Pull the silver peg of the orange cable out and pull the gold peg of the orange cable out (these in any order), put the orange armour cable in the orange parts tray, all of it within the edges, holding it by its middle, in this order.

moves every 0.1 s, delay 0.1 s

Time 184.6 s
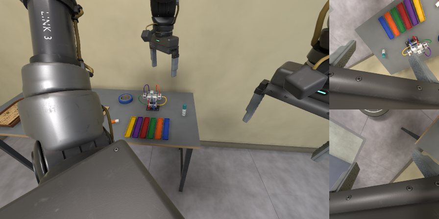C541 R556555292500600500435500576110e578479230 L499561379500600500435500576110e445485344

hold
R500502500 L500502500
R500506500e500506500 L500506500e500506500
R500512500e500513500 L500512500e500513500
R500519500e500520499 L500519499e500520499
R500524500e501524500 L500524500e499524500
R500530499e503526501 L500530500e499527502
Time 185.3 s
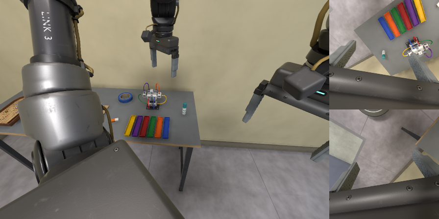C541 R556555292500600500435500576110e578479230 L499561379500600500435500576110e445485344

R500528499e502525501 L500528500e499526502
R500524500e501523500 L500524500e500524501
R500522500e500523500 L500522500e500523500
R500523499e500523500 L500523499e500523500
R500523500e500523500 L500523499e500523500
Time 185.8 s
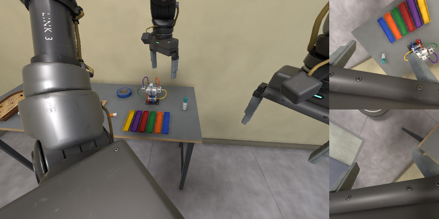C541 R556557292500600500435500576110e579479230 L499563379500600500435500576110e445486345

R500523500e500523500 L500523500e500523500
R500523500e500524500 L500523500e500523500
R500523500e500523500 L500522500e500523500
R500522500e500523500 L500521499e500523499
R500522499e500523499 L500522499e500523499
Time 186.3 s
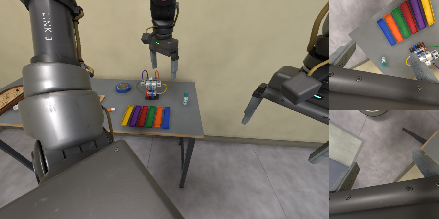C541 R556557292500600500435500576110e579480230 L499563379500600500435500576110e445486345

R500522499e500523499 L501523500e501523499
R500523500e500523500 L500523500e501523500
R500522500e499522500 L500521500e500522500
R500518500e497520498 L500517500e501520498
R500511499e497514498 L500511500e501514497
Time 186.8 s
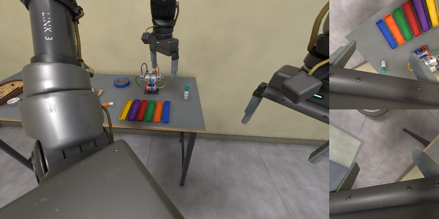C541 R556556292500600500435500576110e579479230 L499563379500600500435500576110e445486345

hold
hold
hold
hold
hold
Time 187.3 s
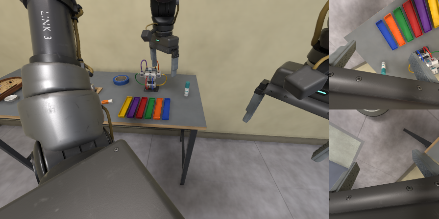C541 R556555292500600500435500576110e578479230 L499561379500600500435500576110e445485344

R500500500 L500502505500507501460
L499503511499514502460
L499506519499523504460
L499508525499528505460
L498509529499532506460
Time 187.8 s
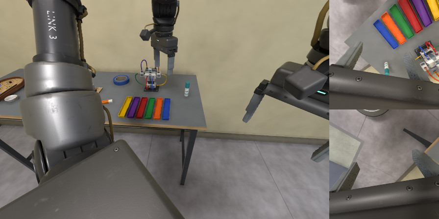C541 R556555292500600500435500576110e578479230 L498562383498600499449499586077e450485345

L498508531499534506460e530507509
L498508531499536506469e527514515
R500500500 L498509532500536507500e524519519
L497509532502535510500e523519518
L496509532506533513500e520518515
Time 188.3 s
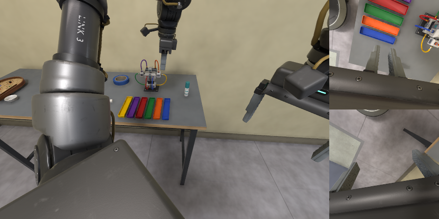C541 R556555292500600500435500576110e578479230 L497566398487599502503499600019e464489350

L496507531509532515500e516515512
L497506531512531516500e511512509
L498505531513530517500e509508506
L498505531513530517500e506506504
L499505532513530517500e503503502
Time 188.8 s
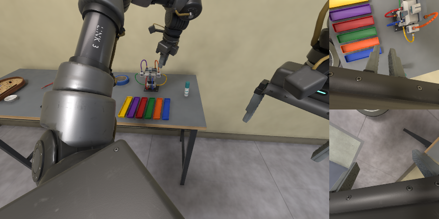C541 R556555292500600500435500576110e578479230 L496570413470592526555493584019e471496355

L499505532513529516500e500502502
L500506530512526514500e499504503
L500509529510521512500
L500512525507513507500
L500513519
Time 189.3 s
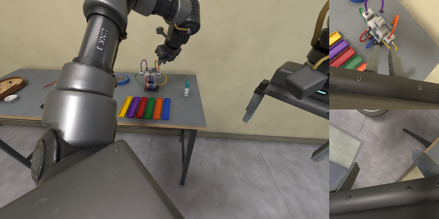C541 R556555292500600500435500576110e578479230 L495573428467576557586499550019e472498357

L500509510
L500504504
hold
hold
hold
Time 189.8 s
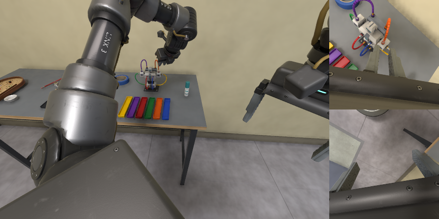C541 R556555292500600500435500576110e578479230 L495577434468573560589500547019e473501359

L498506505
L495512511e496512509
L492518515e493519514
L491520517e493520514
L491520517
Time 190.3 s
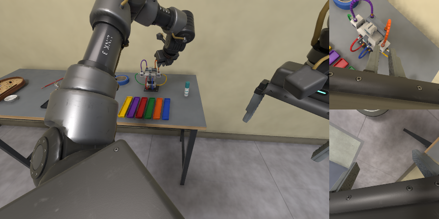C541 R556555292500600500435500576110e578479230 L494581437468573560588500547019e472505362

L492518515
L494515511
L496512507
L498507504
hold
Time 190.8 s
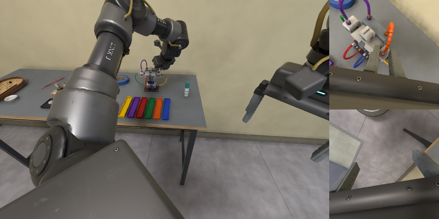C541 R556555292500600500435500576110e578479230 L490589443468573560588500547019e471512366

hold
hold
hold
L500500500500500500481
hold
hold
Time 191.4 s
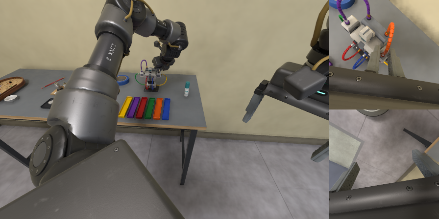C541 R556555292500600500435500576110e578479230 L490590444469573561588500547009e471512366

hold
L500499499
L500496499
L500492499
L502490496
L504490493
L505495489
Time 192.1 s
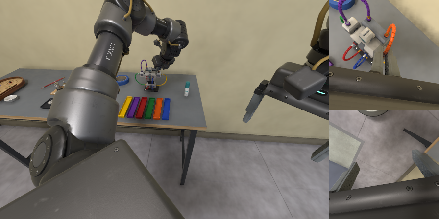C541 R556555292500600500435500576110e578479229 L490589444469573560589500547006e471511365

L505499490
L504501493
hold
hold
hold
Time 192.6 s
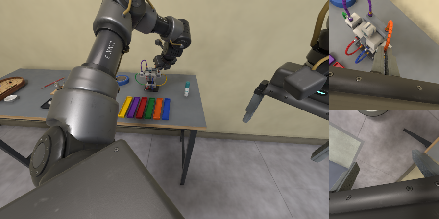C541 R556555292500600500435500576110e578479230 L492587440469573561589500547004e471509364

hold
L500500500500500500512
hold
hold
hold
L499500501
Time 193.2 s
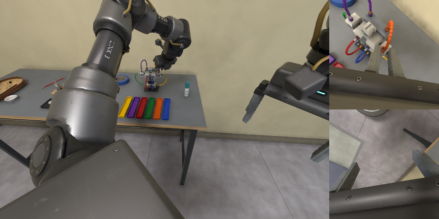C541 R556555292500600500435500576110e578479230 L492587440469573561589500547016e471509364

L496499507
L492499514
L489498520
L487499524
L487498525
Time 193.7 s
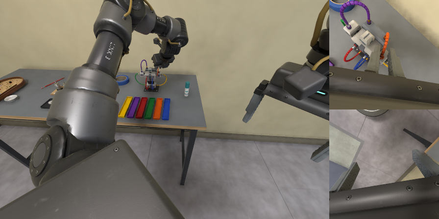C541 R556555292500600500435500576110e578479230 L489587446468573560588500547016e471511365

L488499523
L491503516
L495507509
L498506504
hold
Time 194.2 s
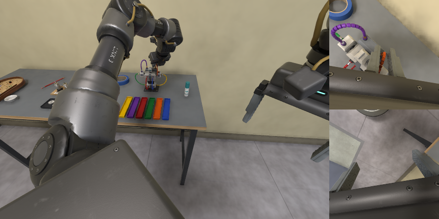C541 R556555292500600500435500576110e578479230 L485588454468573560588500547016e471515367

L500500500
hold
hold
hold
hold
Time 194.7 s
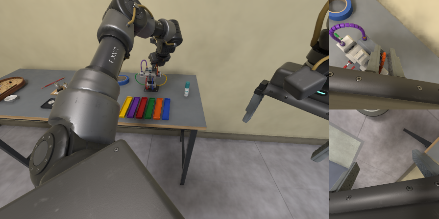C541 R556555292500600500435500576110e578479230 L484588454469573561589500547016e471516368

hold
hold
L500500500500500500483
hold
hold
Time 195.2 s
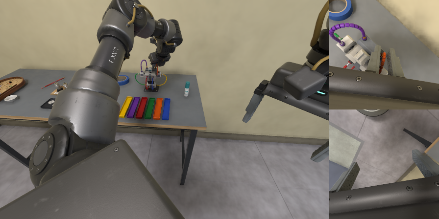C541 R556555292500600500435500576110e578479230 L484589454469573561589500547008e471516368

hold
L500498499
L500494499
L501487498
L502477495
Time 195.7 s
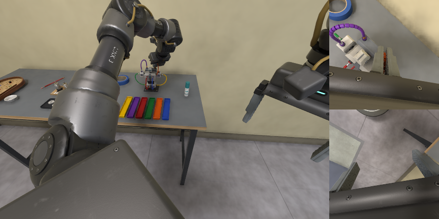C541 R556555292500600500435500576110e578479229 L484588454469573560589500547005e471515367

L506472489499501500500
L511474478496504499500
L517482466492507498500
L521495456488509496500
L523506450485511495500
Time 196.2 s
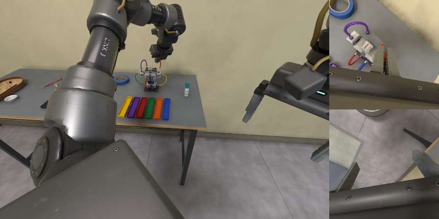C541 R556555292500600500435500576110e578479230 L489577445474577558591501541005e468507363

L523513449483512494500e478494496
L523516450483512495500e480499499
L524521451482512495500
L524526452482512496500
L524532454482513497500
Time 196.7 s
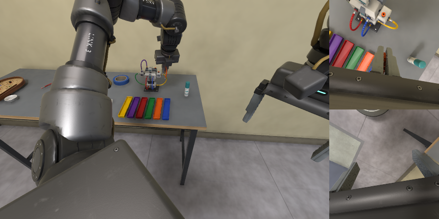C541 R556555292500600500435500576110e578479230 L501584421490592538598501522005e459503361

L524538457483513497500
L524543459482513498500
L522546461482512498500
L522547462483512499500
L519544467486510499500
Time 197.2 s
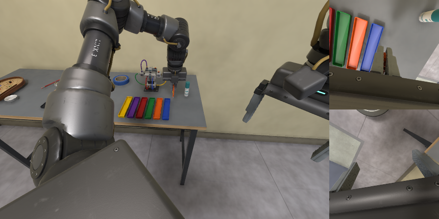C541 R556555292500600500435500576110e578479230 L512603401499599512600501501005e461509365

L515540477490507499500
L510536487494504499500
L505530495
L503522499
L501512500
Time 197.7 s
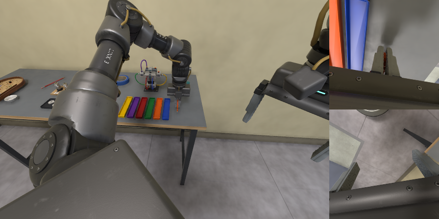C541 R556555292500600500435500576110e578479230 L517621393500600500600500491005e468519369

hold
hold
hold
hold
L500500500500500500519
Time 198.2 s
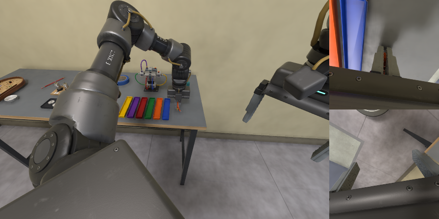C541 R556555292500600500435500576110e578479230 L518623393500600500600500492005e468521370

hold
hold
hold
L501499500
L506494500
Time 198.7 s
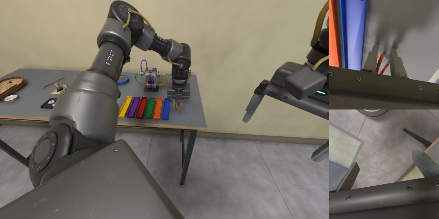C541 R556555292500600500435500576110e578479230 L518623393500600500600500492024e468521370

L513487499
L520481498
L524477497e518491494
L524478498
L521481498
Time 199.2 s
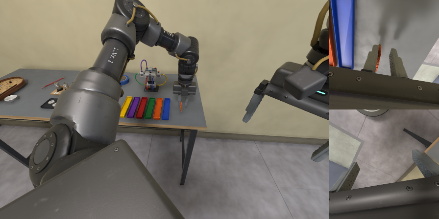C541 R556555292500600500435500576110e578479230 L525615392500600500600500492024e473517368

L514488499
hold
L501499500
hold
hold
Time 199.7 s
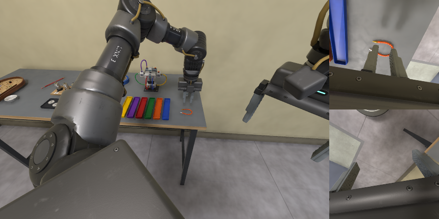C541 R556555292500600500435500576110e578479230 L530611392500600500600500492024e478515366

L502503498500497500500
L505506496500493500500
L508509494500489500500
L510511494500487500500
L510513493500486500500
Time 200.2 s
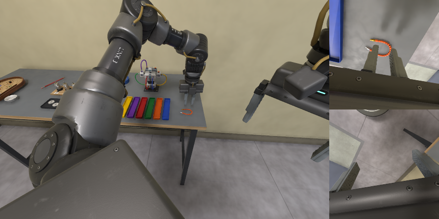C541 R556555292500600500435500576110e578479230 L532614390500600500600500502024e479517367

L510514493500486500500
L509516493500487500500
L507518495500490500500
L505518497500494500500
L502516499
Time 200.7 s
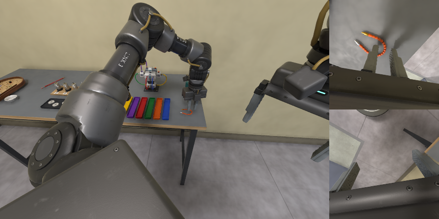C541 R556555292500600500435500576110e578479230 L536621388500600500597500522024e484522368

L500509499
hold
hold
L500501500
L500501500500500500500
L500501500500500500476
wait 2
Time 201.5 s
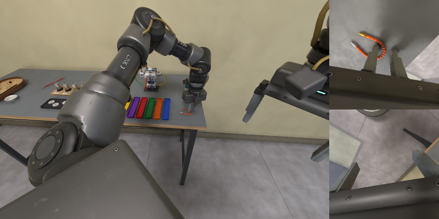C541 R556555292500600500435500576110e578479230 L537624387500600500597500523024e485524369

hold
hold
hold
L500496500
L500486500
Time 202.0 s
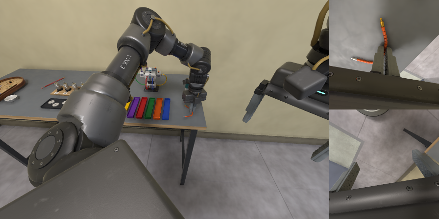C541 R556555292500600500435500576110e578479230 L537624387500600500597500523004e485524369

L500472500
L500460500
L496453499500501500500e489475492
L489453499500502500500
L476463499500505500500
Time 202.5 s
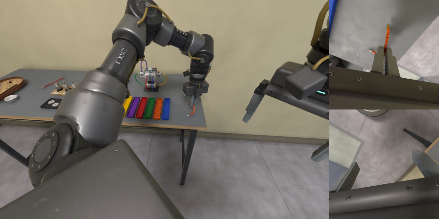C541 R556555292500600500435500576110e578479230 L536611387500600500597500523004e482516366

L461479499500507501500
L451492498499510501500
L447499498499510500500
L447501498500511500500
L447501497500510500500e448506500
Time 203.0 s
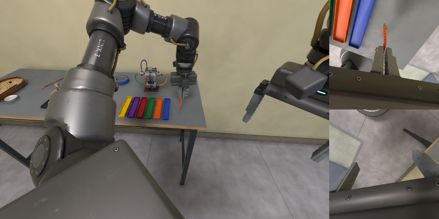C541 R556555292500600500435500576110e578479230 L518601387500600500599500511004e463510365

L449501497500510501500e450508498
L451501498500509501500
L460503499500508501500
L473506499500506500500
L486507499
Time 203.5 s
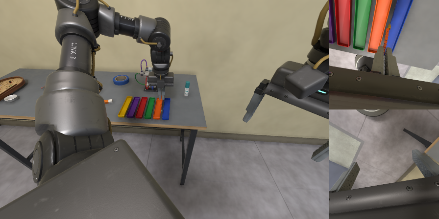C541 R556555292500600500435500576110e578479230 L495601386501600500600499495004e440513364

L494504499500501501500
L499501500
hold
hold
hold
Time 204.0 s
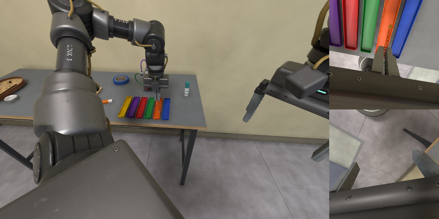C541 R556555292500600500435500576110e578479230 L491603386500600500600500492004e436515364

hold
hold
hold
hold
hold
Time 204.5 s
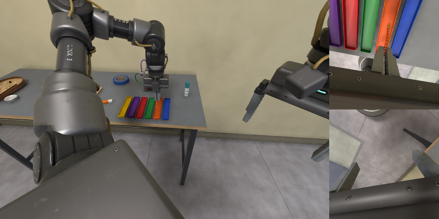C541 R556555292500600500435500576110e578479230 L491603386500600500600500492004e436515364

hold
hold
hold
L501508503
L501516507
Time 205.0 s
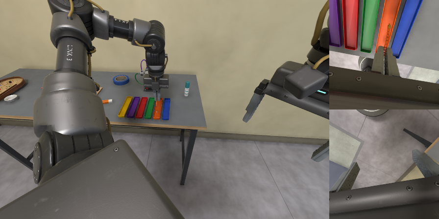C541 R556555292500600500435500576110e578479230 L491603386500600500600500492004e436515364

L502519515
L502516521
L502513523
L501512522
L498512517
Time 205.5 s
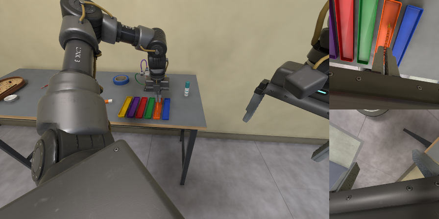C541 R556555292500600500435500576110e578479229 L492610393500600500600500492004e441518366

L495513511
L492512502
L491511496
L494511494
L498511496
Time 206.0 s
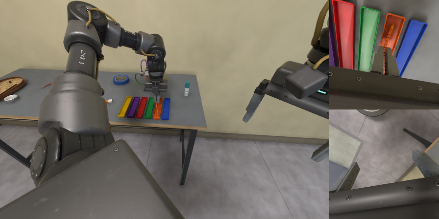C541 R556555292500600500435500576110e578479229 L489616397500600500600500492004e441521368

L501508499
hold
hold
L500499499
hold
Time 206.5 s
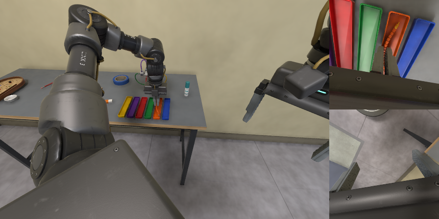C541 R556555292500600500435500576110e578479229 L489620396500600500600500492004e441522368

hold
hold
hold
hold
hold
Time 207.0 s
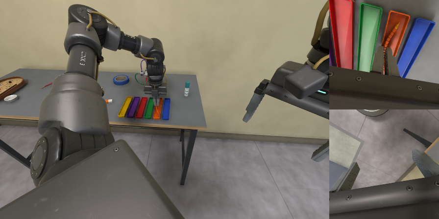C541 R556555292500600500435500576110e578479230 L489620396500600500600500492004e441522368

L500500500500500500519
hold
hold
hold
L499499499
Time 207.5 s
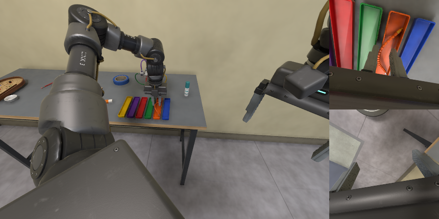C541 R556555292500600500435500576110e578479230 L489620396500600500600500492023e441522369

L495498498
L491497497
L490495496
L492492496
L495490495
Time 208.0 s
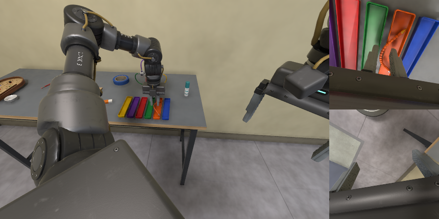C541 R556555292500600500435500576110e578479230 L486619395500600500600500492023e438523368

L497491495
hold
hold
hold
L500499500499501492476e476514497
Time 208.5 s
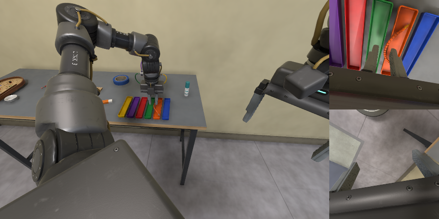C541 R556555292500600500435500576110e578479230 L485616394500600500600500492023e435521367

L499498501499501484500
L496499501498501479500
L495502502498501478500
L497506501498500478500
L501508500498500480500
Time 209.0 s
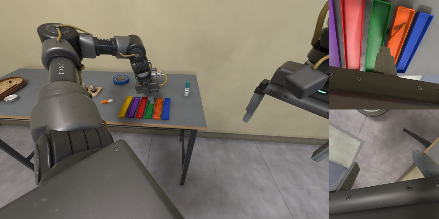C541 R556555292500600500435500576110e578479230 L484615394524597498597476491000e417535363

L505507499499500487500
L508505498
L510502499500500499500
L511501498
L511500499
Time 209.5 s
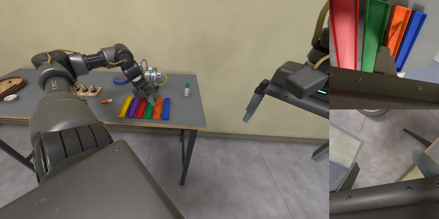C541 R556555292500600500435500576110e578479229 L486618394542591496590458491000e408549360

L511501499
L509502499
L507504499
L504504499
L501501500
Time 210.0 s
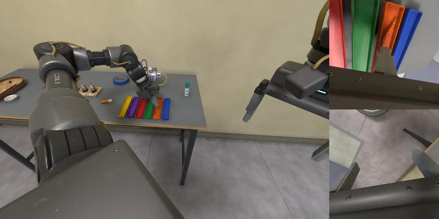C541 R556555292500600500435500576110e578479230 L490619394542591496590458492000e411544362

L497493500
L495485500
L496486500
hold
hold
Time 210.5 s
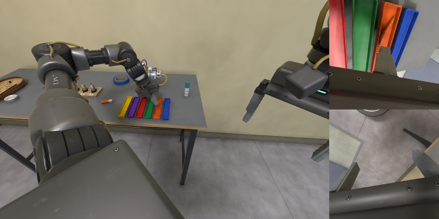C541 R556555292500600500435500576110e578479230 L489616394542590496590457491000e410544361

hold
hold
L499491501501500503540
L499481502501500507540
L500470503501500511540
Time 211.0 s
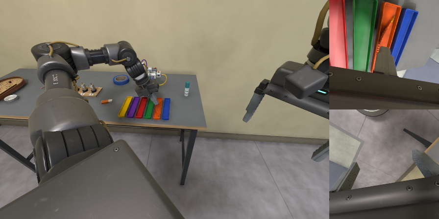C541 R556555292500600500435500576110e578479229 L489615394541591496591459491000e411543361

L500464502501501514540
L499461503501501515535
L499464503501500514500
L499471503501500511500
L499479502501500508500
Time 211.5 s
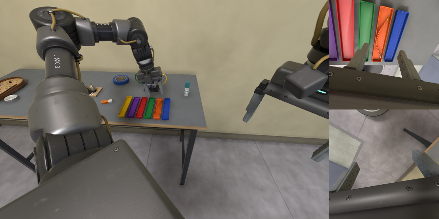C541 R556555292500600500435500576110e578479230 L489599395521598498597479490060e424520362

L499489501
hold
hold
hold
hold
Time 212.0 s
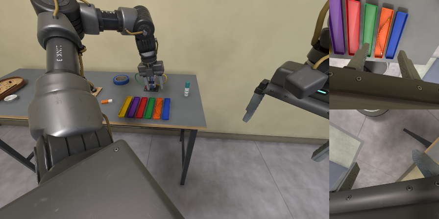C541 R556555292500600500435500576110e578479230 L488593396514599499599486490060e429514361

hold
hold
hold
hold
hold
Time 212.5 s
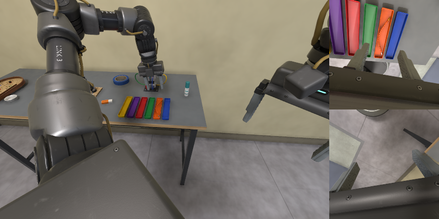C541 R556555292500600500435500576110e578479230 L488593396514599499598486490060e429514361

hold
hold
hold
hold
hold
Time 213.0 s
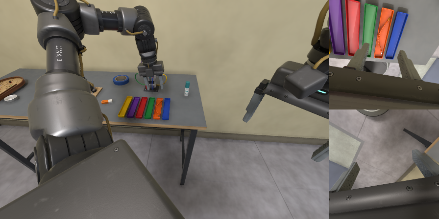C541 R556555292500600500435500576110e578479230 L488593396514599499598486490060e429514361

done
